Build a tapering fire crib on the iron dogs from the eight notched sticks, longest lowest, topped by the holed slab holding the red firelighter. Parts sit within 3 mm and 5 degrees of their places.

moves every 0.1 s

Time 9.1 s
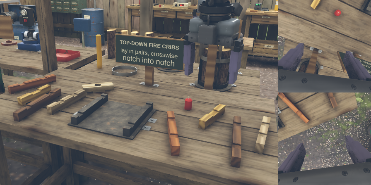C522 R539555403504600504583499444094e458497445 L566553525500600498402500521094e485507566

hold
B500497500
B501489500
B502478500
B503468500
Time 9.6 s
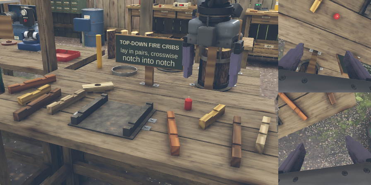C522 R537555397504600504583499444094e456497440 L564553519500600498402500521094e483507561

B504459500
B505450500
B506443501
B506439501
B506436500
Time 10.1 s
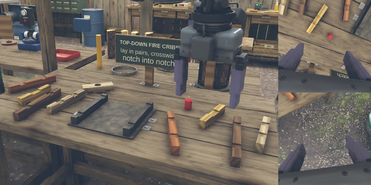C522 R529555369504600504583499444094e448497413 L555553491500600498402500520094e475507534

B506434500
B506434500
B506437500
B506441500
B505446501
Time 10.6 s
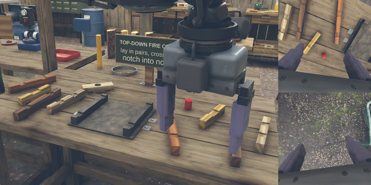C522 R519555335504600504583499444094e438497380 L545553457500600498402500520094e465507500

B504453501
B503462500
B503472500
B502482500
hold
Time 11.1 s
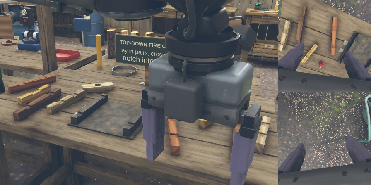C522 R514554319504600504583499444094e433497361 L540553441500600498402500520094e459507482

B500499503
B500501509
B500500517
B500500524
B500500531
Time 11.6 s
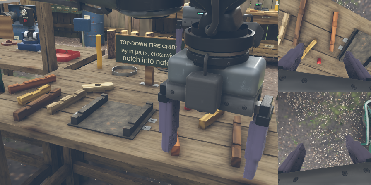C522 R521555326504600504586499449094e436497363 L540553450500600498401500515094e457507485

B500500538
B500499545
B500499551
B500500556
B500500561
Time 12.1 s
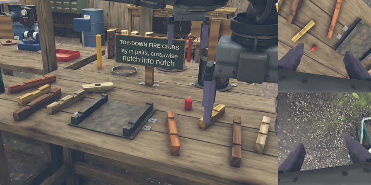C522 R541555351503600505594499466094e450497369 L536553475500600498400500496094e449507493

B500500566
B500500570
B500500574
B500500577
B500500580
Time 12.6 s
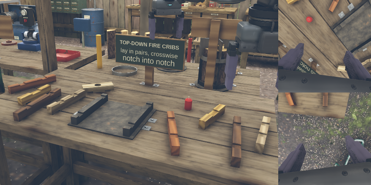C522 R560555392501600505600499493094e467497384 L521553510501600498405500468094e433507503

B500500581
B500500582
B500500583
B500500583
B500500582
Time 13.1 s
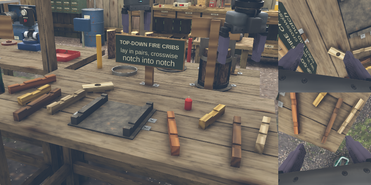C522 R568555438500600506598499522094e482497407 L496553541501600498418500443094e412507509

B500500580
B500500578
B500500575
B500500572
B500500568
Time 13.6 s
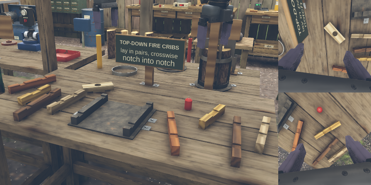C522 R561555486498600505587499549094e488497431 L463553563502600499438500421094e391507508

B500500564
B500500558
B500500553
B500500547
B500500541
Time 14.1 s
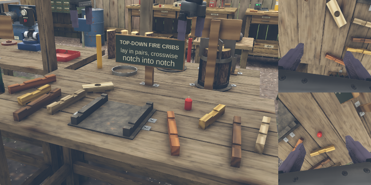C522 R547555519497600505574499567094e488497449 L435553573502600499457500410094e377507504

B500500534
B500500528
B500500520
B500500513
B500500506
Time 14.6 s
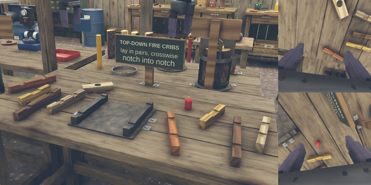C522 R539555532497600504567499574094e487497457 L422553575502600499466500406094e371507501

hold
hold
hold
hold
R504501490501489499460 L498501492501511500460
R508502480503476498460 L495503484503523499460
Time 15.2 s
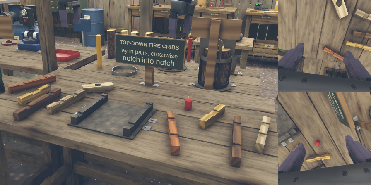C522 R539554532497600505565499576094e486498456 L422553575502600500464500407094e370507499

R510505473504465496460 L493506478504535499460
R511504473505457495500 L493505477506543500500
R512503472505454494469 L493505477506546501500
R512504472505453493500 L493505477506546502500
R512504472504453492500 L493505478507546503500
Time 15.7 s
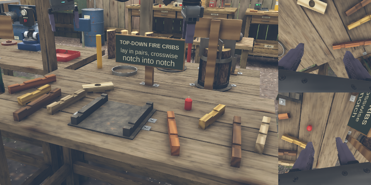C522 R545556517500599512496488599052e483504446 L418555563504600507411507456093e362510486

R512503473504453491500 L493505478507547503462
R511504473504453490500 L493505477507547504500
R511504473503454489500e505503486 L493504477507546505500
R511504472502454488500e511501484 L493504478508546506500
R512503473502454488500 L494505478508545507500
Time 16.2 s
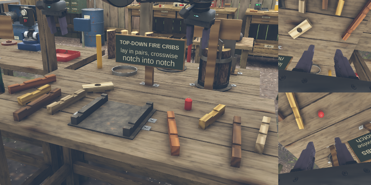C522 R552559501505598521414493550048e484506437 L414558550508598518414498551048e348510478

R511503473502454487500 L493505478508545508500
R511503473502454487500 L493504478508545508500
R511504472501455486500 L493504477509545509500e457487533
R511504473501455485500 L494504478509545510500e456480550
R511503474501456484500 L493504479509544511500e462474559
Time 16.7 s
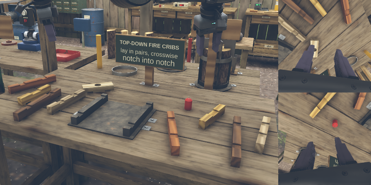C522 R558561485508595530408519466048e494505417 L410560537510596527485475596048e325504493

R512502474501458484500 L495505479509542511500
R510503476500460485500e511490462 L494505480508539511500
R509502478500463485500e508489467 L494504482508537511500
R509503478500465485500e507488467 L495504482508535511500
R510503477500465484500e507487468 L494504483508534511500
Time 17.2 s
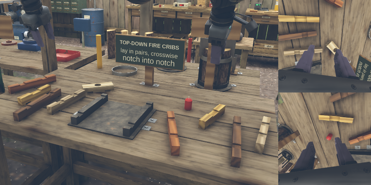C522 R564562472511592537463538416048e500499396 L407562526513593535558465573048e318487525

R510502478500465483500e506486469 L495504481508535512500
R510502477499463482500e507483469 L493504480509537514500
R511502474498461480500e507481469 L493505477510539516500
R511503473498459478500 L492505477511540517500
R511503472498458477500 L491505476511541518500
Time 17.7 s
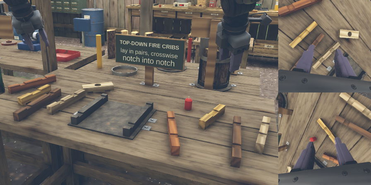C522 R569564459514589544542535416048e505489379 L403564515515589542597479509048e336476545

R512503472498459476500 L492505478509535516500
R512503471498460476500e506477476 L494505480507527513500
R510503473497466479500e505480482 L495503487505515508500
R509502476498473482500 L498501495502505503500
R506502486499484489500 L500500500
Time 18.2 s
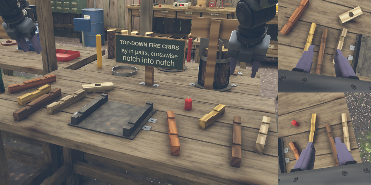C522 R575565445517585550591506459048e508476368 L401566507517587546594500466048e346480545

hold
R500500500
R500500500500500500500
hold
hold
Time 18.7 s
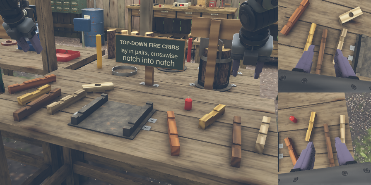C522 R576565443518584552595500468048e509476367 L401566507516587546594500467048e346480545

R500503500e500504500 L500503500e499502501
R500508500e500509500 L500509500e499508501
R499515500e500516500 L500515500e499515500
R500521500e500520501 L500521500e502519501
R500526500e500523502 L500526500e507520502
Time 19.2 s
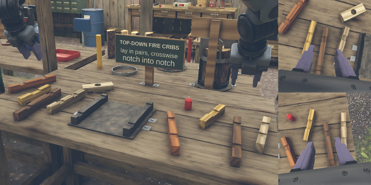C522 R576573443518584552595500468048e509482367 L401574507516587546594500467048e346485545

R500525500e500523502 L500525500e506520501
R500522500e500521501 L500522500e501520500
R500520500e500520500 L500520500e499521500
R500520500e500521500 L500520500e500521500
R500520500e500520500 L500520500e499521500
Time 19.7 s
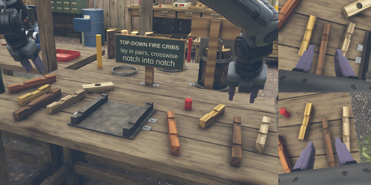C522 R576586443518584552595500468048e509494368 L401586507516587546594500467048e348497546

R500520500e500520500 L500520500e499521500
R500520500e500520500 L500520500e499521500
R500520500e500521500 L500520500e499521500
R500519500e500521500 L500519500e498521499
R500516500e500519499 L500516500e493521498
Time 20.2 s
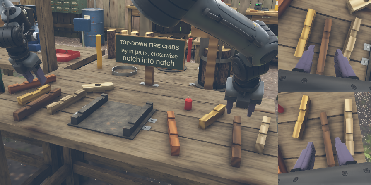C522 R576596443518584552595500468048e509505367 L401597507516587546594500467048e347508545

R500509500e500512498 L500509499e492515498
L499503500e496506499
hold
hold
hold
hold
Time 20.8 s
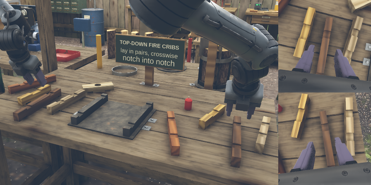C522 R576598443518584552595500468048e508508367 L401598507516587546594500467048e345512545

R500501500 L501507499
L501514498500501500500
L501524498
L500531498499501501500
L500531499
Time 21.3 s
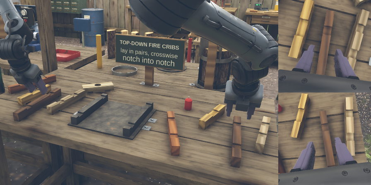C522 R576598443518584552595500468048e508508367 L401608506517587545594500465048e359512546

L500526499
L500520500500500500500
L499514500
L500507500
L500502500
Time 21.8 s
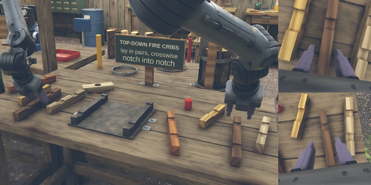C522 R576598443518584552595500468048e508508367 L401618506517588545594500465048e369512545

hold
L500500500500500500460
L500500500500500500460
L500500500500500500460
hold
L500500500500500500460
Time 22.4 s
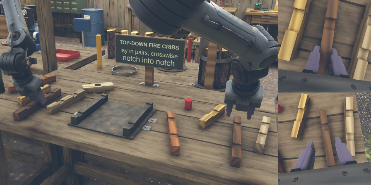C522 R576598443518584552595500468048e508508367 L401618506517588545594500465024e369512545

hold
hold
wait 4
L502491499500503500500
L504481498500507500500
L509476495500512500500
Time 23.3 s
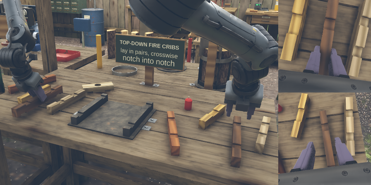C522 R576598443518584552595500468048e509508367 L402613506520588544591500458024e369510546

L515475491500515500500
L522478488500517500500
L525483486500517500500
L527488485500518500500
L528491483500518500500
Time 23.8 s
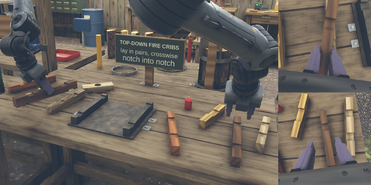C522 R576598443518584552595500468048e509508367 L415603498533588535572500431024e381503548

L529494483500517500500
L528496483500517500500
L528497483500518500500
L529498483500518500500e536481487
L529499483500517500500e522487491
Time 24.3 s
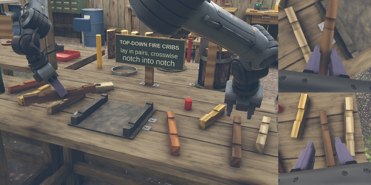C522 R576598443518584552595500468048e508508367 L429601490542588524548500412024e402494542

L527500483500517500500e514491494
L528499482500518499500e514491494
L528499482499518499500e514491493
L528499482499517500500e510494494
L528500483500517500500e505499496
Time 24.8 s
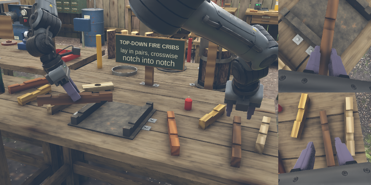C522 R576598443518584552595500468048e509508367 L445601480547588508517500401024e409490538

L527500482500518500500e500504498
L527500481500518500500e498507498
L527501483500517500500e497509497
L527502483500517500500e497510497
L527503483500518500500e498512494
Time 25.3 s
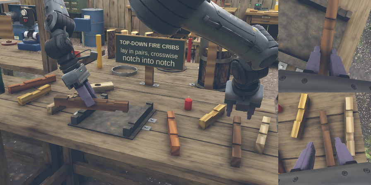C522 R576598443518584552595500468048e509508367 L461602469547588491480500402024e409494536

L526505483499517500500e499514492
L522508485499513499500e498516491
L516510489500509499500e498516490
L508506494500505500500e498510494
L503502499
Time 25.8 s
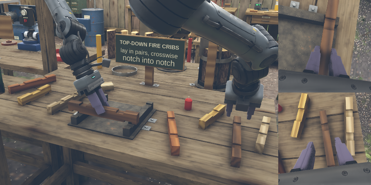C522 R576598443518584552595500468048e508508367 L470606463544588482462500407024e408501532

hold
hold
hold
L500502500
L500504499e497506498
L500505499e495508498
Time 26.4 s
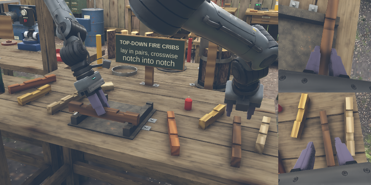C522 R576598443518584552595500468048e509508367 L470607463544588482462500407024e407503532

L500506500e495508498
L500506500e495507498
L500505500e495507498
L500505500e496507498
L500505500e496506498
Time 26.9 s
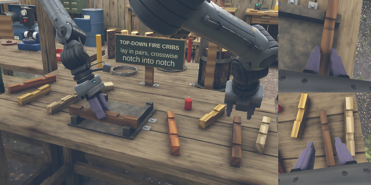C522 R576598443518584552595500468048e509508367 L470611463544588482462500407024e405507530

L500505500e496506498
L500503500500500499500e497505499
L500501500
hold
hold
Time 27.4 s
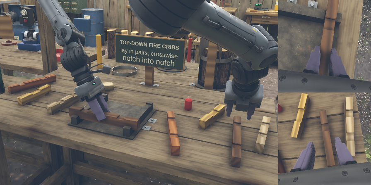C522 R576598443518584552595500468048e508508367 L470612463545588482462500407024e404508530

R501506500
R502513500
R503523501
R503531501
R501531500
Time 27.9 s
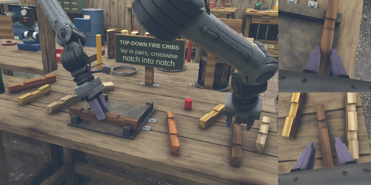C522 R577609443518584552595500468048e510512372 L470612463545588482462500407024e404508530

R500526500
R500519500
R500513500
R500507499
hold
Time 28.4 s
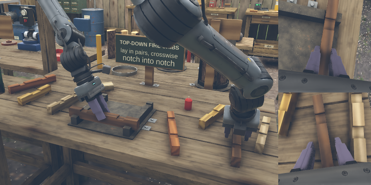C522 R577617443518584552595500468048e510516377 L470612463545588482462500407024e404508530

hold
R500500500500500501460 L500501500500500500521
R500500500500500500460
R500500500500500500460
hold
R500500500500500500460
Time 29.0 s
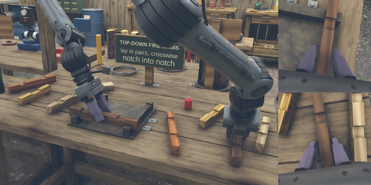C522 R577617443517584552595500468029e511516378 L470612463545588482462500407045e404508530

R500500500500500500471
R500500500
hold
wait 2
R498490501500498500500e499497495 L498487503500498500500e488503507
R495479503500494500500e500491489 L494475507500495500500e481501515
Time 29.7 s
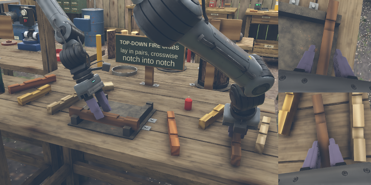C522 R576614443516584552595500470024e510515377 L469608464545587483464500407045e402509531

R486471510500489500500e503486486 L484472518500492500500
R476469517500485500500 L476474527500489499500
R467475523500483500500 L469480535500487499500
R461483526500482500500 L465488537500486499500
R458490527500481501500e504498501 L463495539500486499500
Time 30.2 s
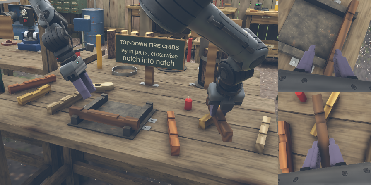C522 R560601454500584554600500500024e512508370 L454597480549587493486500401045e385504546

R458495528500481501500e504502506 L463498539499486499500e451496519
R458498528501481500500e505503509 L464499539500486499500e442500513
R458499527501482500500e505504511 L463500538500486499500e438503507
R458499527500482500500e505507514 L464501538500486499500e437502502
R458500528500481500500 L463501539500486499500e440498499
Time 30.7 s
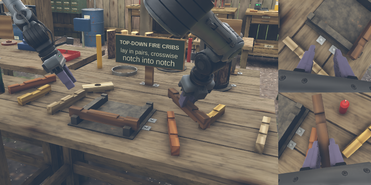C522 R537601470481584551594500535024e515510375 L434597502551586506513500401045e354503552

R459500527500481500500 L463500539501486499500e443495496
R459500526500482501500 L464500539501486498500e447492493
R458499526500482501500 L464500538500486498500e454488493
R458499527500482500500 L463500539500486499500
R459500527500481500500 L463500539501486499500
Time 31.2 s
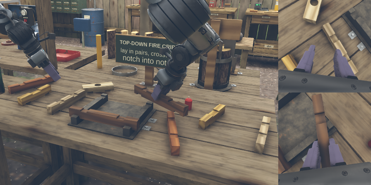C522 R514601484465584541576500565024e517517388 L414597523549585521539500408045e327497550

R459500526500481500500 L463500539501486499500
R459500526500482500500 L463500538501486499500e464486487
R459501526500482500500e503508538 L463499539501486499500e467486486
R459503526500482501500e508502542 L462500538500486500500
R461505525500482501500e508499544 L464500539500486499500
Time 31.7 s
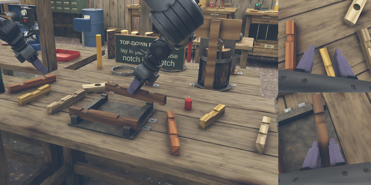C522 R491602499452584526549500587024e519521408 L393597545543584534562500421045e309489544

R468509520500486500500e508496539 L463500539501487499500
R477512514500491500500e507493531 L463500537501488500500
R489508507500496500500e505495517 L470500530501491500500
L478500523501494499500
R500500499 L488500512500497500500
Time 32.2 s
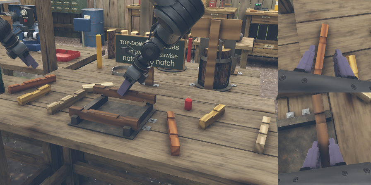C522 R483606504450584520538500593024e522520422 L377597561537583542574500433045e300481540

L496500504
hold
hold
hold
hold
R500501500
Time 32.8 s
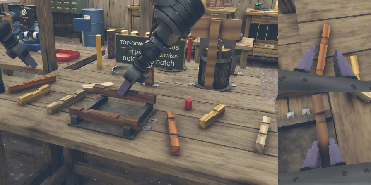C522 R482606504450584521538500593024e522520422 L377597562537583542575500433045e300481539

R500503500e502498502
R500505499e503496503
R501505500e503497503
R501505500e502498503
R500505499e502498503
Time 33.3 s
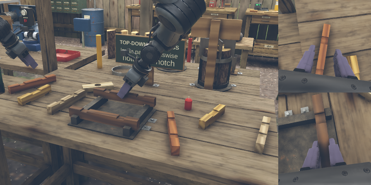C522 R482609504449584521538500593024e523518423 L377597561537583542575500433045e300481539

R501505500e502497503
R501506500e501498503
R500505500e501499503
R500503500
hold
hold
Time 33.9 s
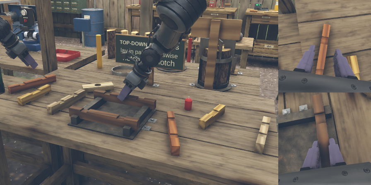C522 R483611504449584521538500593024e523518425 L377597561537583542575500433045e300481539

L500506500
L500514500
L501525500500499499500
L500533500
L500533499
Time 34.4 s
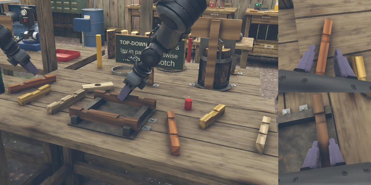C522 R483611504449584521538500593024e523518425 L377605562537583542575500434045e305488541

L500527500
L500520500
L500514500
L500507500
hold
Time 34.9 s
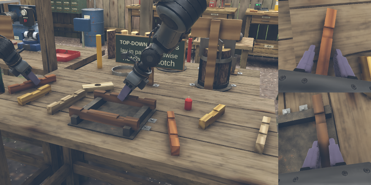C522 R483611504449584521538500592024e523518425 L377617562537583542575500434045e310495541

hold
R500501500500499500521 L499500500500500500460
L499500500500500500460
L500500500500500500460
L500500500500500500461
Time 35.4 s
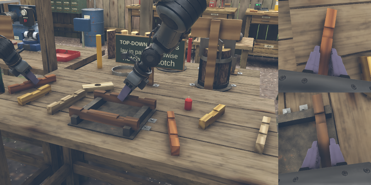C522 R483611504449584520537500593033e523518425 L377617562537583542575500434024e310495541

hold
hold
hold
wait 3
R501490499500504500500 L503490498
R504480496500508500500 L507481494500499500500
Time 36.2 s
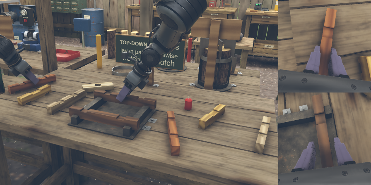C522 R483610504450584521539500592045e524517424 L377615561537583542575500434024e309494541

R510477489500512499500 L518476486500498500500
R515478484500516499500 L528476477500497500500e505499504
R519481479500518500500 L536480471500495500500
R521486477500518500500 L540485468500495500500
R522492475500518500500 L541490467500496500500
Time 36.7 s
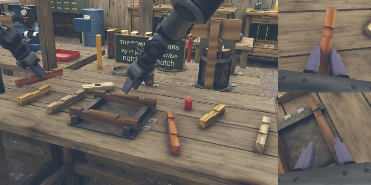C522 R491599495459584535564500577045e529509404 L393604549534583544579500439024e313496543

R523495474500518500500 L541493467500496500500
R524497474500518500500 L541495466500495500500
R524498474500518500500 L541495466500495500500
R523499474500518500500 L541495467500496500500
R523500474500518500500 L541495467500496500500
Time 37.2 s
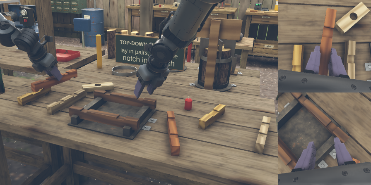C522 R503597482472585545585500553045e532496386 L413601532530583547584500446024e332511542

R524500474500518500500 L541495467500495500500
R524500473500518500500 L541494467500495500500
R524500473500518500500 L541495467500495500500
R524500473500518500500 L541495466500496500500
R524500473500517499500 L541495466500496500500
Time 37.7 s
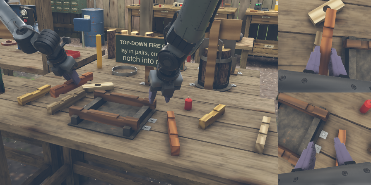C522 R517597466490585552598500518045e533483378 L437598512525583550589500454024e359523536

R523501473500517499500 L540496467500496500500
R520501476500514500500 L540498467500496500500
R516500480500509500500 L539500468500496499500
R509500489500505500500 L532505474500497499500
R503500497 L522509482500498500500
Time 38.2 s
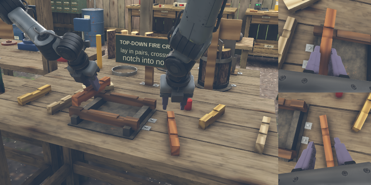C522 R527597454502585553600500496045e535475376 L459598494522583552592500461024e380530520

L510507491
hold
hold
hold
L500500500
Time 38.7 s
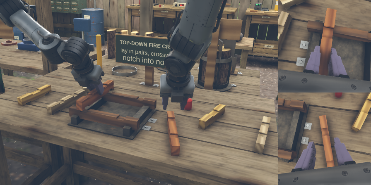C522 R527597454502585553600500496045e535475376 L461600492521583552592500462024e382531516

L500502500
L500505501500499500500
L500505501
L501505500
L500505500
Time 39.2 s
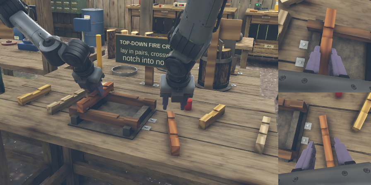C522 R527597454502585553600500496045e535475376 L461603492521583552593500463024e382532515

L500505500
L500505501
L500505500
L500505500
L500504500
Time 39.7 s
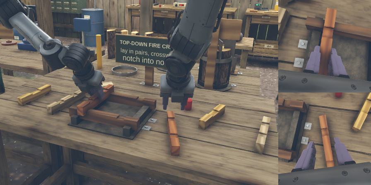C522 R527597454502585553600500496045e535475376 L461605492521583552593500462024e381532514

hold
hold
R500507499
R500515499
R499525500 L499501500
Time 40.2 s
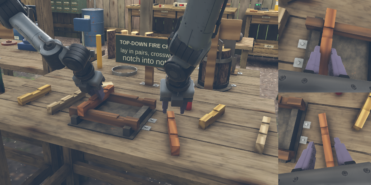C522 R527600454502585553600500496045e534478376 L461606492521583552593500463024e382532513

R500532500
R500532500
R500527500500499500500
R501521500
R500515499
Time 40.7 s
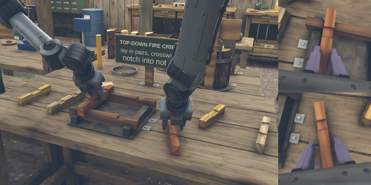C522 R527616454502585553600500497045e528493376 L461606492521583552593500463024e382532513

R500507500
hold
hold
R500500499500500500460 L500501501500500500521
R500500499500500500460
R500500500500500500460
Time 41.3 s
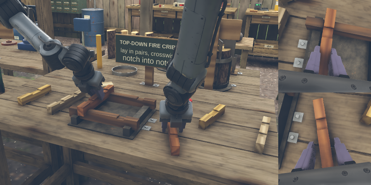C522 R527617454502585553600500497045e527494376 L461606492521583552593500462024e382532514

hold
R500500500500500500469
hold
hold
L500500499
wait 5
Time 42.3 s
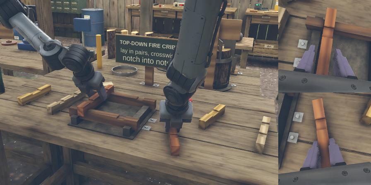C522 R527617454502585553600500497024e527494376 L461606492521583552593500463045e382532513

R500490501500502500500 L499491501
R498478502500503500500 L497481502500501500500
R494465506500506499500 L492472506500502500500
R487458510500508500500 L484468510500503501500
R476462519500509500500 L472475517500503501500
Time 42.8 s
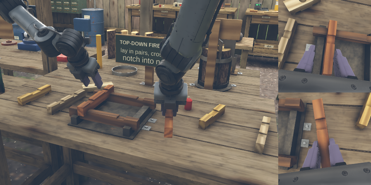C522 R523601457507585552599500486024e531484375 L456593496523583551591500459045e379528522

R467472525500510500500 L464486521500503500500e476484533
R459485530501510500500 L460496524500503500500e473484531
R457494531501510500500 L460503524500504500500e470484527
R458501531500510500500 L461509522500503500500e469485523
R460506530500509500500 L464512521500503500500e471486518
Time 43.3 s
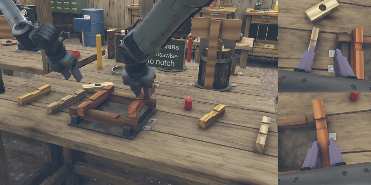C522 R501596474517585550595500468024e525498376 L435594508526583549589500454045e364520539

R469511523500507500500 L473512516e477490511
R480513514500505500500 L482510510500501501500
R492508506 L492506504500501500500
hold
hold
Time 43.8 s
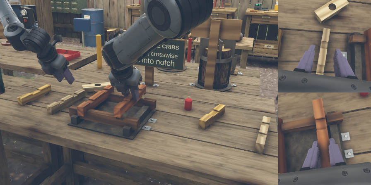C522 R494600479520585549593500462024e515513379 L428597512527583549588500452045e357516542

R500500499
hold
R500503500
R501505499
R500505499
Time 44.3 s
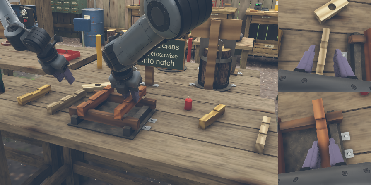C522 R494602479520585549593500462024e515513379 L428597512527583549588500452045e357516542

R500505499
R500505500
R500505500
R500505500
R501505500
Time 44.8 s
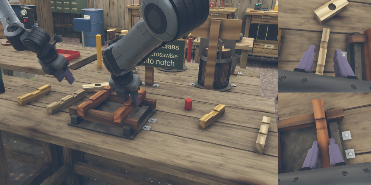C522 R493605479520585549593500462024e514514380 L428597512527583549588500452045e357516542

R501506500
hold
hold
L500507500
L500515500
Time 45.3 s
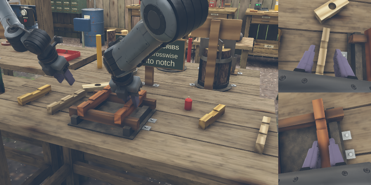C522 R494606479520585549593500462024e513515380 L428598512527583549588500452045e356517542

L500525500
L500532500
L499532499
L499527499
L499520500
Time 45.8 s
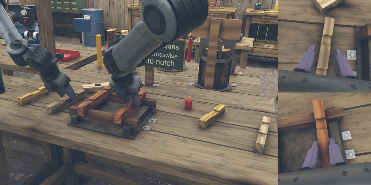C522 R494606479520584549593500462024e513515380 L428615512527583549588500452045e355523535

L499514500
L500507500
hold
hold
R499502500500500501521 L499500500500500501460
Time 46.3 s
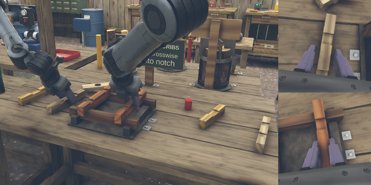C522 R494606479520584550593500462024e513515380 L428617512527583549588500452045e355525533

L499500500500500501460
L500500500500500500460
L499500500500500500460
R500500500
hold
hold
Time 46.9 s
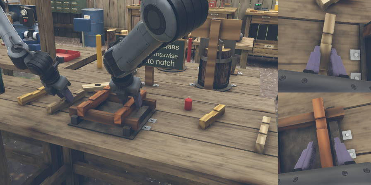C522 R493606479520585550593501462045e513515380 L428617512526583549588500452024e355525533

hold
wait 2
R502487500 L501491500500503500500
R507473499 L503482499500507500500
R520466496500501499500 L506476499500512500500
R532465492500502499500 L507473498500515500500e495484518
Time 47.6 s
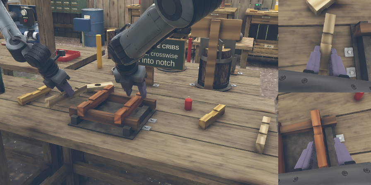C522 R499595477521584549592500461045e519508378 L429609511533583545580501440024e354521537

R542473490 L509472497500517500500e493484517
R549482488500501500500 L512473496500517500500e492485514
R552490487500502500500 L516475496500517500500e491488510
R553496487 L520477494500518500500e490492506
R553499487501501500500 L522481494500518500500e492496503
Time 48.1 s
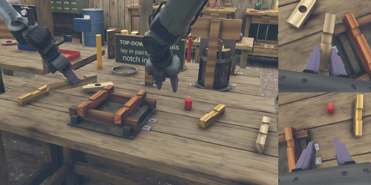C522 R527588471522584549591500459045e532485377 L438595509545583532556501417024e350514544

R554499487501502500500 L525484493500517499500e495499500
R554500487 L527487492500517499500e500501499
R553500487500501499500 L528491492500518500500e507502499
R553501487500502499500 L529494493500518500500e513502500
R553502487 L529496492499517500500e518500501
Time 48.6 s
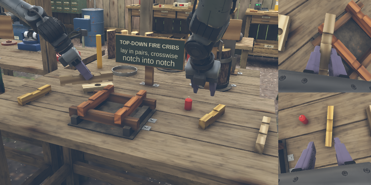C522 R556588463524584549590500456045e536473378 L453590505554583515526501403024e352514544

R553504487501501500500 L529498491499517500500e522499501
R553505487501502499500 L529499491500517500500
R552508487 L529500492500518500500
R552510487500501500500 L528500492500518500500
R552511487500502500500 L529500492500517500500
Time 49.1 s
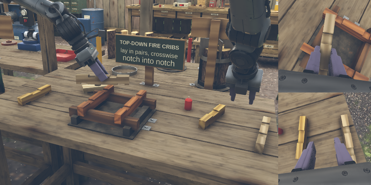C522 R582591457525583549589500454045e536478379 L467590500556583498496500400024e365513545

R550512488500502499500 L528502491500517500500
R542512490 L528504492500517500500
R531510492 L526506492500517500500
R517505495 L522508494500514500500
L516510495500509500500
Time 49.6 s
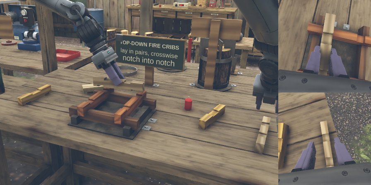C522 R602596452527583549588500453045e534490385 L483593496552583480464500407024e382510543

R500500500500501500500 L508507497500505500500
hold
R500500500
L500499501
R500500500
hold
L500501500
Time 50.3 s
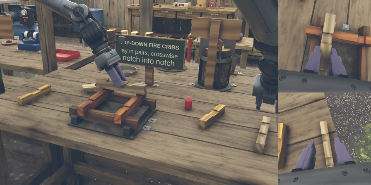C522 R602597452527583549588500452045e534490385 L484595495552583479462500408024e384510542

L500504500
L500505500
L500505500500499501500
L500505500
L500506500
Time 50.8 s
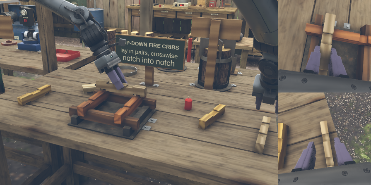C522 R602597452527583549588500452045e534490385 L484597495551583479462500407024e385511540

L499506500
L499506500
L500505500
L500505500
hold
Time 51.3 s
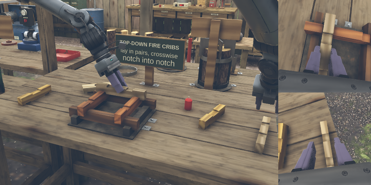C522 R602597452527583549588500452045e534490385 L484600495551583479462500407024e385512539

hold
hold
hold
R500507500
R500515499
R500526499
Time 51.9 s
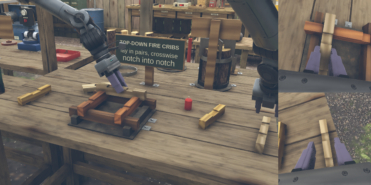C522 R602601451527583549588500452045e534493387 L484600495551583479462500407024e385512539

R500533499
R499533500
R500528500
R500521500
R500514500
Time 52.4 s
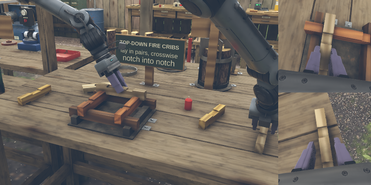C522 R602616452527583549588500452045e530506398 L484600495551583479462500407024e385512539

R500507499
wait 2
R500500500500500500460 L500501500500500500522
R500500500500500500460
R500500500500500500460
hold
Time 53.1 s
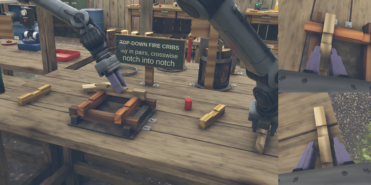C522 R602617451527583549588500452042e530507399 L484600495551583479462500407024e385512539

R500500500500500500460
R500500500500500500472
hold
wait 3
R500489500500497500500 L496489502500496500500
R498476500500494500500 L490479504500492500500
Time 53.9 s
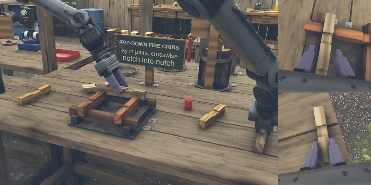C522 R602616452526583550589500454024e530506398 L483599496552583480465500406046e384512540

R495462501500491500500 L479478508500488500500
R488455503500487500500 L469482511500484501500
R477454504500484501500 L464488513500482501500
R468458506500482501500 L463492514500482500500
R459467508500481501500 L461496514500482500500
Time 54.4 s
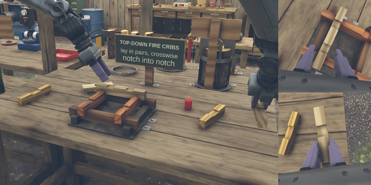C522 R594595453515583553596499473024e536484383 L469590501554584494490500401046e366511546

R451477509501482501500 L460499514500482500500
R446486509501482501500 L461500514500482500500
R445493509500482500500 L461500513500482500500
R446497509500482500500 L462500514500482500500
R445500508500482501500 L461501514500482500500
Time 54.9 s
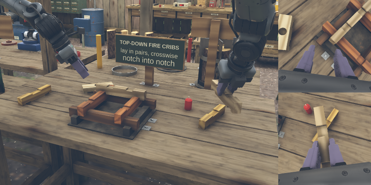C522 R567586458496583555600499507024e538470380 L448589509553584513524500403046e345511546

R445500508500482501500 L461501514501482500500
R446500508500482500500 L460502514501482500500
R446500508500483500500 L460503514500482500500
R446499508501483501500 L461504515500482500500
R446499508500482501500 L461505514500482500500
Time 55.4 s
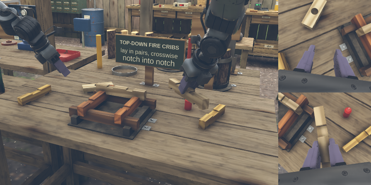C522 R537586462478583551592500540024e537470380 L426590516545584530556500417046e331507545

R446500508500482500500 L461506514500481500500
R446500508500482500500 L461507514500481500500
R446500507500482501500 L461508513501482500500e487503492
R447499507500483501500 L461509513501482500500e484505488
R447500507500483500500 L460511513500483501500
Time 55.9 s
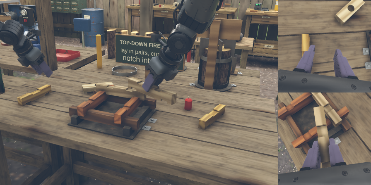C522 R507586466462583541573500568024e536480381 L404594524533584544581500441046e323507541

R446501507500482500500 L466511512500486501500
R446503508500482501500 L473509510501490500500
R448507507500483500500e488540515 L485505505
R451511506500485500500 L495502501500498500500
R463517504500488500500
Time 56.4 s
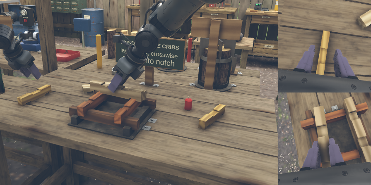C522 R475589471450583525544500590024e531500389 L389598528523584549590500457046e317506539

R478519503500492500500 L502500500
R490512501500496500500
R497504500
hold
hold
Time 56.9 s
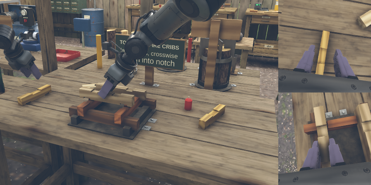C522 R469594471448583521537500593024e528506393 L390598528523584549591500458046e318506539

R500500500
R500502500
R501505500
R501506500
R500505500
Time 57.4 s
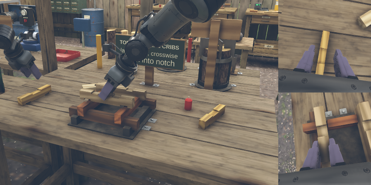C522 R469596471448583521537500593024e527507393 L390598528523584549591500458046e318506539

R500505500499501501500
R500505500
R500505500500500500500
R500506500
R500506500
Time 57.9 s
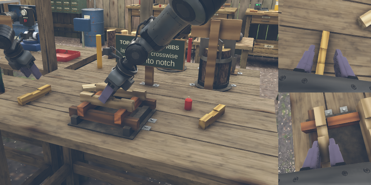C522 R469599472448583521538500593024e526509394 L390598528523584549591500458046e318506539

R500505500
hold
hold
L500506500
L500514500
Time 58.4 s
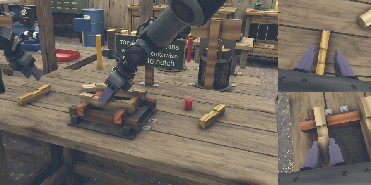C522 R469600472448583521538500593024e526509394 L390599528523584549590500457046e318507538

L500525500
L499533500
L499532500
L499527500
L500520500
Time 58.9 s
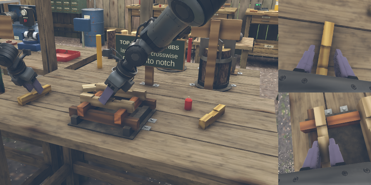C522 R469600472448583521538500593024e526509394 L390616528523584549591500458046e321513535

L500514500
L500507500
hold
hold
R500501500500500500522 L500499500500501500460
L500500500500501500460
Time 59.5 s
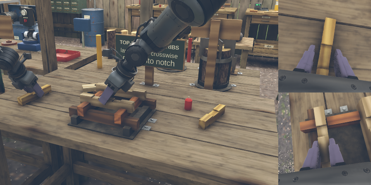C522 R469600472448583521538500593024e526509394 L390618528523584549590500457046e322514534

L499500500500500500460
L499500500500499500460
R500501500 L500500500500500500471
hold
hold
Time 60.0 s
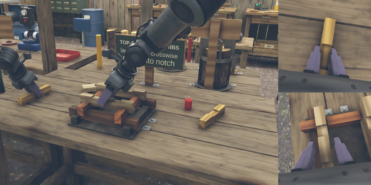C522 R469600472448583521538500593046e526509394 L390618528523584549590500457023e322514534

hold
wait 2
R503489501500504500500 L500490500
R508478502500509500500 L501478500
R517476503500514500500 L504465500500499500500
R525480504500517500500 L506455500e499486512
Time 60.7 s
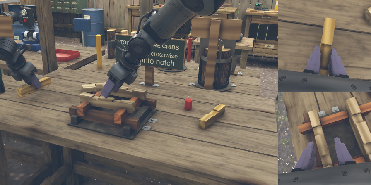C522 R474592473452583529552501585046e529503389 L391607528523584549591500458023e320511536

R530486505500518500500 L514452499e506490513
R533491506500518500500 L522454499501499500500e514500509
R534495505500519500500 L533462497
R535499504500519500500 L543472496500499500500e555509517
R536502505500519499500 L550484497e558507516
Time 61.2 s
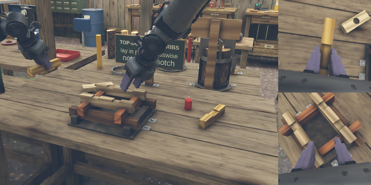C522 R491589475463583542576501565046e532492383 L404587527523584549591500458023e333510543

R536503506500518499500 L553493497e547512502
R534504504500518500500 L552498492500499500500e539519491
R535505503500519500500 L552500486500499500500e540520487
R536504504500519499500 L551500482e545516486
R535504504500519499500 L548499478500499500500e546514484
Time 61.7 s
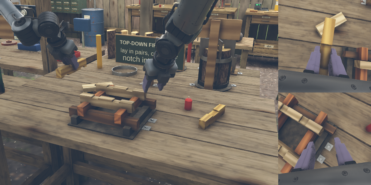C522 R512591478483583553595500531046e532489380 L436586520521584550592501460023e358519540

R534505503500518500500 L544500472e546512481
R535505503500518500500 L542500468e546510479
R536505503500519500500 L540500465e545508476
R535505503500519500500 L537500463500499500500
R535504503499519499500 L535503461
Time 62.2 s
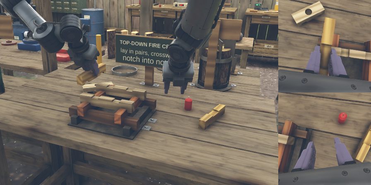C522 R532594479502583555600501495046e532490380 L458586501520584551592501462023e383524527

R534504503499519499500 L534506462
R535504503500518500500 L526510470
R535505502500518500500 L517512480
R534505503500519500500 L508509491
R534504503500519500500 L502503497
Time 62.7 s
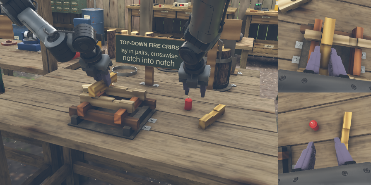C522 R549596480519584551593500464046e530495382 L468591489520584551592501462023e392529511

R536504503500518500500 L500500500
R536505501499518499500
R532504502499515499500 L500500500500499500500
R526503502500511500500
R516502500
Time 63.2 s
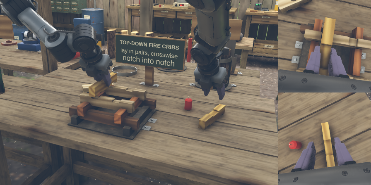C522 R568598482534584543578500437046e529501387 L468591490520584551593501462023e392529511

R505501500500502500500
hold
hold
L500500500
L500502500
L499505500
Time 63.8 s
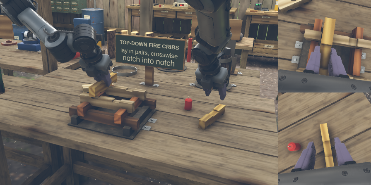C522 R568598482534584542577500437046e529502387 L468591489520584551593501462023e392529511

L499506500
L500505500499500499500
L500505500
L499506500
L500506500
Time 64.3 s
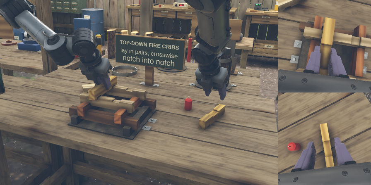C522 R568598482534584542577500437046e529502387 L468594489521584550593500462023e389531509

L500505500
L500505500
hold
hold
R500506500
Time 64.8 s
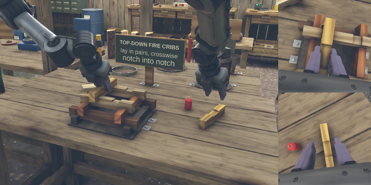C522 R568598482534584542577500437046e529502387 L468596489521584550593500462023e389532508

R500514500
R500525500
R500532500
R500531500
R499527499500499499500
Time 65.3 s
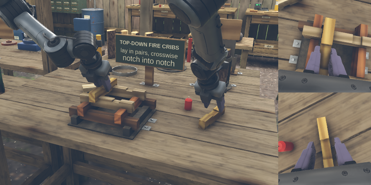C522 R568612481534584542578500437046e525510392 L468596489521584550593500462023e389532508

R500520499
R500514499
R500507500
hold
hold
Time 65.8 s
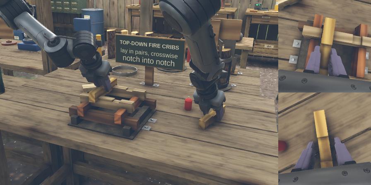C522 R568618481534584542578500437046e523514395 L468596489521584550593500462023e389532508

R500500500500500500460 L500501500500501500522
R500500500500500500460
R500500500500500500460 L499501500500500500500
hold
hold
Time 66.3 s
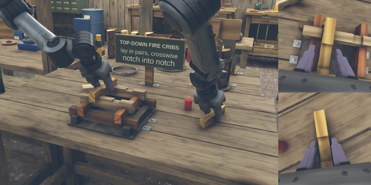C522 R568618481534584542578500437026e523514395 L468596489521584550592500462045e388532508

R500499500500500500467
hold
hold
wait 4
R500490500 L501489503500503500500
R499478500500499500500e505489489 L500477507500506500500
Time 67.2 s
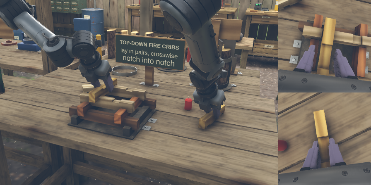C522 R568618481534584542578500437023e523513394 L468596489521584550592500461045e388531509

R498465500500498500500 L498471519501510500500
R492456501500496501500 L494471530501514500527
R483454501500496501500 L492478541501517499500
R474457501500496500500 L491487546501517499500e439514505
R464465500500495500500 L489495547501517499500e431521484
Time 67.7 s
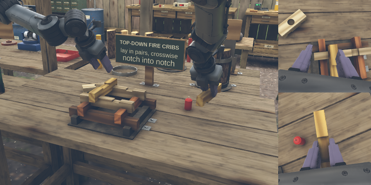C522 R561594482532584544582500442023e530498384 L465581507535583543578499438064e370531522

R459473500500495500500 L490500546501516499500e431519474
R455483501500496501500 L490505547501516499500e442513471
R453491501500496501500 L490509546501516499500e458508473
R451496500500496500500 L489514545501517499500e473506475
R449498501500496500500 L489520544501517499500e484504484
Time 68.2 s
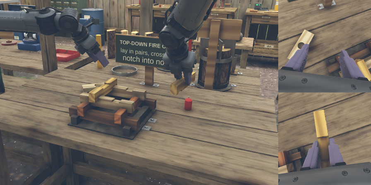C522 R536585482528584547586500449023e530492380 L460584532547582532555500417072e344538508

R447500501500495500500 L489525542500517499500e493500498
R447500501500495500500 L490527539500517499500e498496511
R446501500500496500500 L492525531500513499500
R447501500501496500500 L494521522500509499500
R448503500500495500500 L497514512
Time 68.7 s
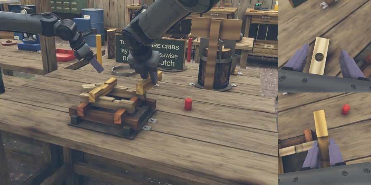C522 R507586482524584549590500457023e524502378 L455597551556581518531500405072e342536512

R448505500500495500500 L499505505500501500500
R456508500
R469512500500498500500
R484510500
L501500500
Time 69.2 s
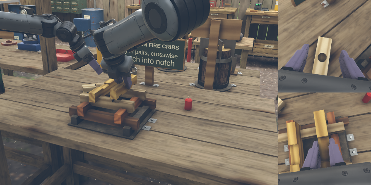C522 R487590482521584550592500462023e513514379 L455599553556581518530500405072e343536513

R500501500
hold
hold
R500501500
R500504499
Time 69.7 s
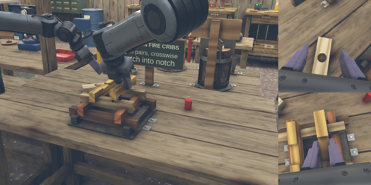C522 R487591482521584550592500462023e513515379 L455599552556581518531500405072e343536513

R500505499
R500505500500499500500
R500506500
R500506500
R499506500
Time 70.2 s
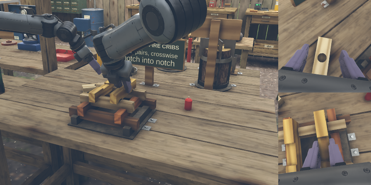C522 R487594482520584550593500463023e513515380 L455599552556581518531500405072e343536513

R499505500
R500505500
R500505500
hold
hold
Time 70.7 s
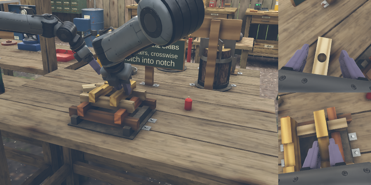C522 R487596482521584551593500463023e512516380 L455599552556581518531500405072e343536513

L500507500
L500515500500501500500
L500525499
L500531500
L499531499
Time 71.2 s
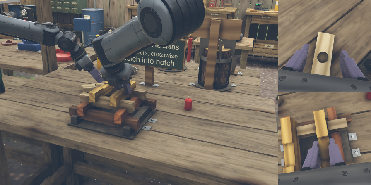C522 R487596482521584551593500463023e512516380 L455611552556581517530500404072e345536513

L499526500
L499521500
L500514500e505498505
L500507500
hold
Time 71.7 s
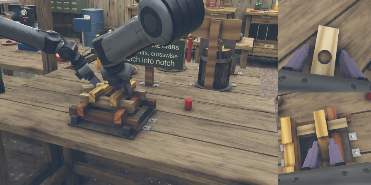C522 R487596482521584551593500463023e512516380 L455619552556581517530500405072e348536514

hold
R500501500500500501522 L500500499500500500460
L500500500500500500460
L500500500500500500460
hold
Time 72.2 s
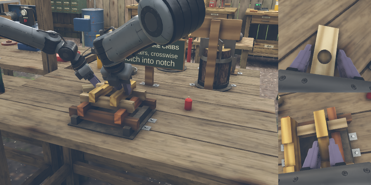C522 R487596482520584551593501463027e512516380 L455619552556581517530500405054e348536514

L500500500500500500460
R500500500 L500500500500500500460
L500500500500500500490
L500500500500500500490
L500500500500500500490
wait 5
R501489500 L500490500500502500500
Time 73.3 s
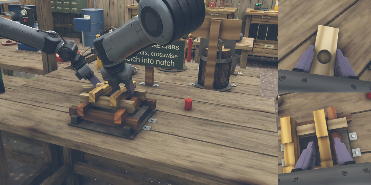C522 R487596482520584551593501463045e512516380 L455619552556581518530500405048e348536514

R503476501500499500500 L500479499500503500500
R508465504e514484495 L501466499500506500500
R515460507500498500508e519478497 L502457496500508500500
R525462511500498500500 L503452492500510500500
R536469514500498499500 L506452486499511500500
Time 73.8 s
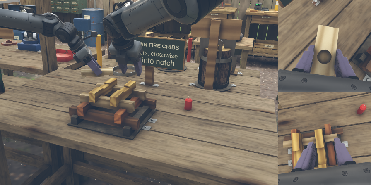C522 R495577486519584551594500465045e521506379 L455597549558581510516500401048e342533519

R543481515500498500500 L509456477499511500500
R546490516499498500500 L512462469500511500500e505500503
R547498516499498500500 L514472460500511500500e510503497
R547504516500498500500 L516481455499511500500
R546511517500498500500 L518489452499511500500
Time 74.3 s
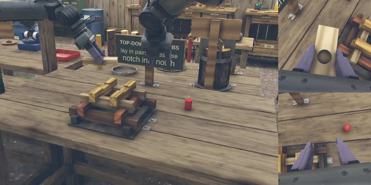C522 R521574494517584552595500469053e529498384 L463581529559581497495500400048e345532520

R544516517500498500500 L518495451500511500500
R541522516500497500500 L517497450500511499500
R539527514 L517499450500510500500e517508487
R535532513500498500500 L517501451500510500500e519508486
R532533511 L517502451500511500500e520506488
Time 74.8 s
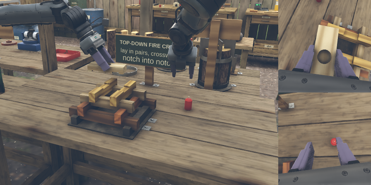C522 R542588503514584552596500473053e529505393 L472581502557581486475500403048e355536515

R525529509500499499500 L516504452500511500500e520505488
R517522506500499499500 L515506454499510500500
R508512502 L512509463499507500500
R502504500 L509511476500505500500
L504508489
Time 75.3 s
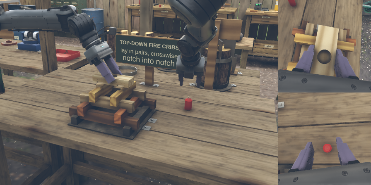C522 R549596505514584552597500474053e527510398 L479585483554581478462500407048e364538509

hold
L499500500
hold
hold
hold
L500501501
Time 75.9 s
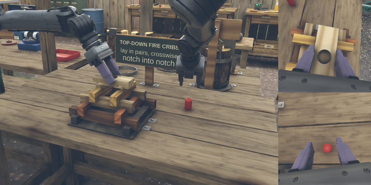C522 R549596505515584552597499474053e527510398 L479585482554581477462500408048e364538509

L500503501
L501505501
L501505500500500499500
L500505500
L499506500
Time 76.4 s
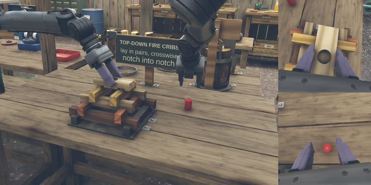C522 R549596505515584552597499474053e527510398 L479588483555580477462500408048e364538509

L500506500
L501505500
L500505500
L500505500
hold
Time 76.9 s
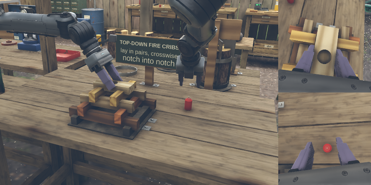C522 R548596505515584552597499474053e527510398 L479591483555580477462500408048e364538509

L500501500500499500500
hold
hold
R500506500
R500514500
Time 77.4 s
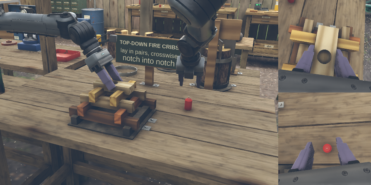C522 R549597505515584552597499474053e527511398 L479591483555581478462500407048e364538509

R500525500
R501532500500500501500
R499532500
R500527500
R500521498
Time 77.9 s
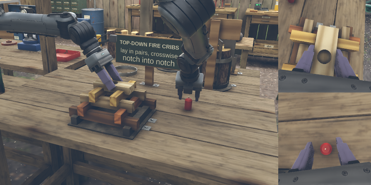C522 R549613505514584552597501474053e522517404 L479591483555581478462500407048e364538509

R500514499
R500507500
hold
hold
R500500499500500500460 L500501500500500500521
R500500499500500500460
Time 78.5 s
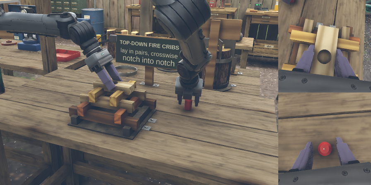C522 R549617505514584552597500474053e521519406 L479591483555581478462500407048e364538509

R500500500500500500460
hold
hold
R500500500500500500460
R500500500500500500471
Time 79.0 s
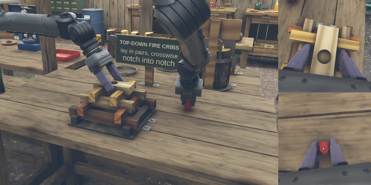C522 R549617505514584552597500474028e521519406 L479591483555581478462500407069e364538509

hold
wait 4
R499489500500498500500 L495489501e495501498
R499477500500496500500 L488479503
R500464500500492500500 L474478506
R497455500500487500500e516478486 L460482509500500501491
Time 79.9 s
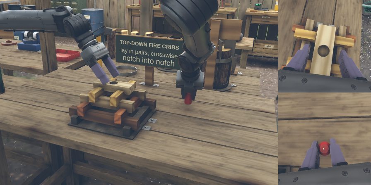C522 R548607505511584553598500480027e525514402 L473584484555581478463500407069e358538510

R492450499500485500500 L451488511
R486450497500484500500 L448494512e452492506
R477453495500484500500 L447498513500500501500e449489505
R468459493500484501500 L447501512501501501500e449485505
R459469490500484501500 L447502512501501501500e449480505
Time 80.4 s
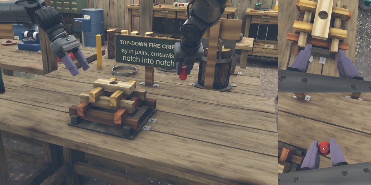C522 R540584503497584554600499506027e533500394 L448580490554581478463500407060e332533514

R453478487500484500500 L447502512500500501500e449475504
R448487486500484500500 L448502512e450471503
R447494486500484501500 L450502512500500501500e453468503
R447498486500484501500 L459501510
R447499486500484500500 L471500507
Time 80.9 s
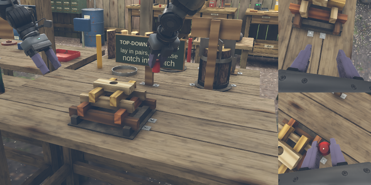C522 R511575495479584550592500539027e534494389 L418581497552583479462500407060e306517516

R448501485500484500500 L485500504
R448502485500485500500
R448504485500485500500
R450506486500485500500
R460510489500489501500
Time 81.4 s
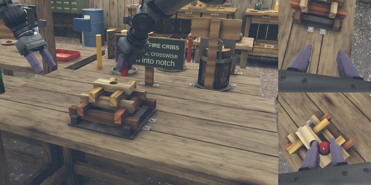C522 R482576487466584542577499564027e531499389 L414581498552582479462500407060e302514516

R473512493500493501500
R487508496
R497502499500499500500
R500500500
hold
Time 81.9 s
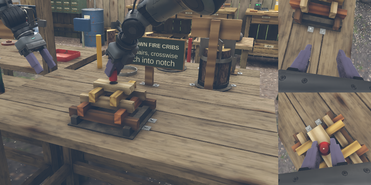C522 R475580485463584540573500569027e529503390 L414581498552582479462500407060e302514516

hold
R501502500
R501504501499500500500
R501506501
R501506501
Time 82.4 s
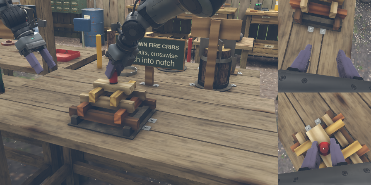C522 R475582485463584539573500569027e529504391 L414581498552583479462500407060e302514516

R500506499
R500505499
R500505500
R500506500
R500505500
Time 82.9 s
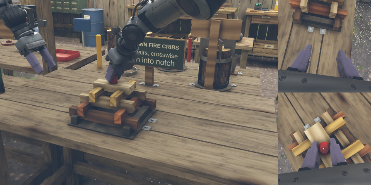C522 R475585485463584539573500569027e528505391 L414581498552583479462500407060e302514516

R500503500
hold
hold
R500501500500500500523
hold
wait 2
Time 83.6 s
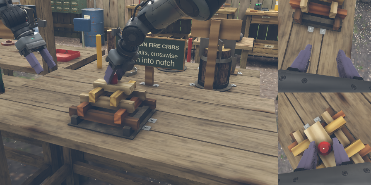C522 R475585485463584539573500569046e528506391 L414581498552582479462500407060e302514516

hold
hold
R501496500
R501486500
R504475498
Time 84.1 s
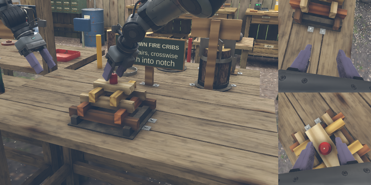C522 R475583485463584539573500569050e528504390 L414581498552582479462500407060e302514516

R512465493
R521460487
R531466481
R538476477
R542485474
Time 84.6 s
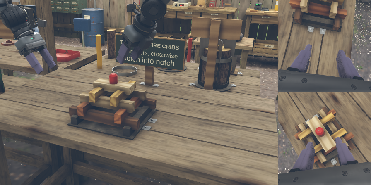C522 R491564476463584539573500569050e537481383 L414581498552582479462500407060e302514516

R543491474
R544496473500500500500
R545499473
R545500473
R541500475
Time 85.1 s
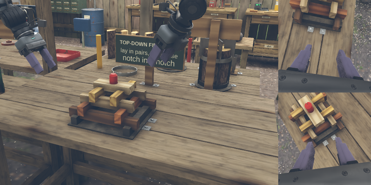C522 R513562462463584539573500569050e539451381 L414581498552582479462500407060e302514516

R533500480
R523500486
R511501493
hold
hold
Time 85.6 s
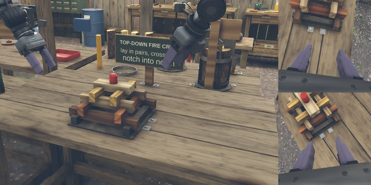C522 R523563456463584539573500569050e538444381 L414581498552583479462500407060e302514516

hold
hold
hold
hold
hold
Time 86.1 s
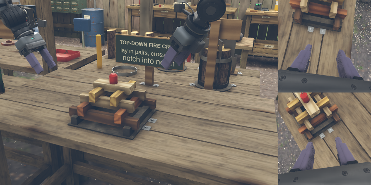C522 R523563456463584539573500569050e538444381 L414581498552582479462500407060e302514516

hold
hold
hold
hold
hold
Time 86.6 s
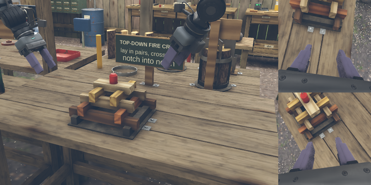C522 R523563456463584539573500569050e538444381 L414581498552582479462500407060e302514516

done
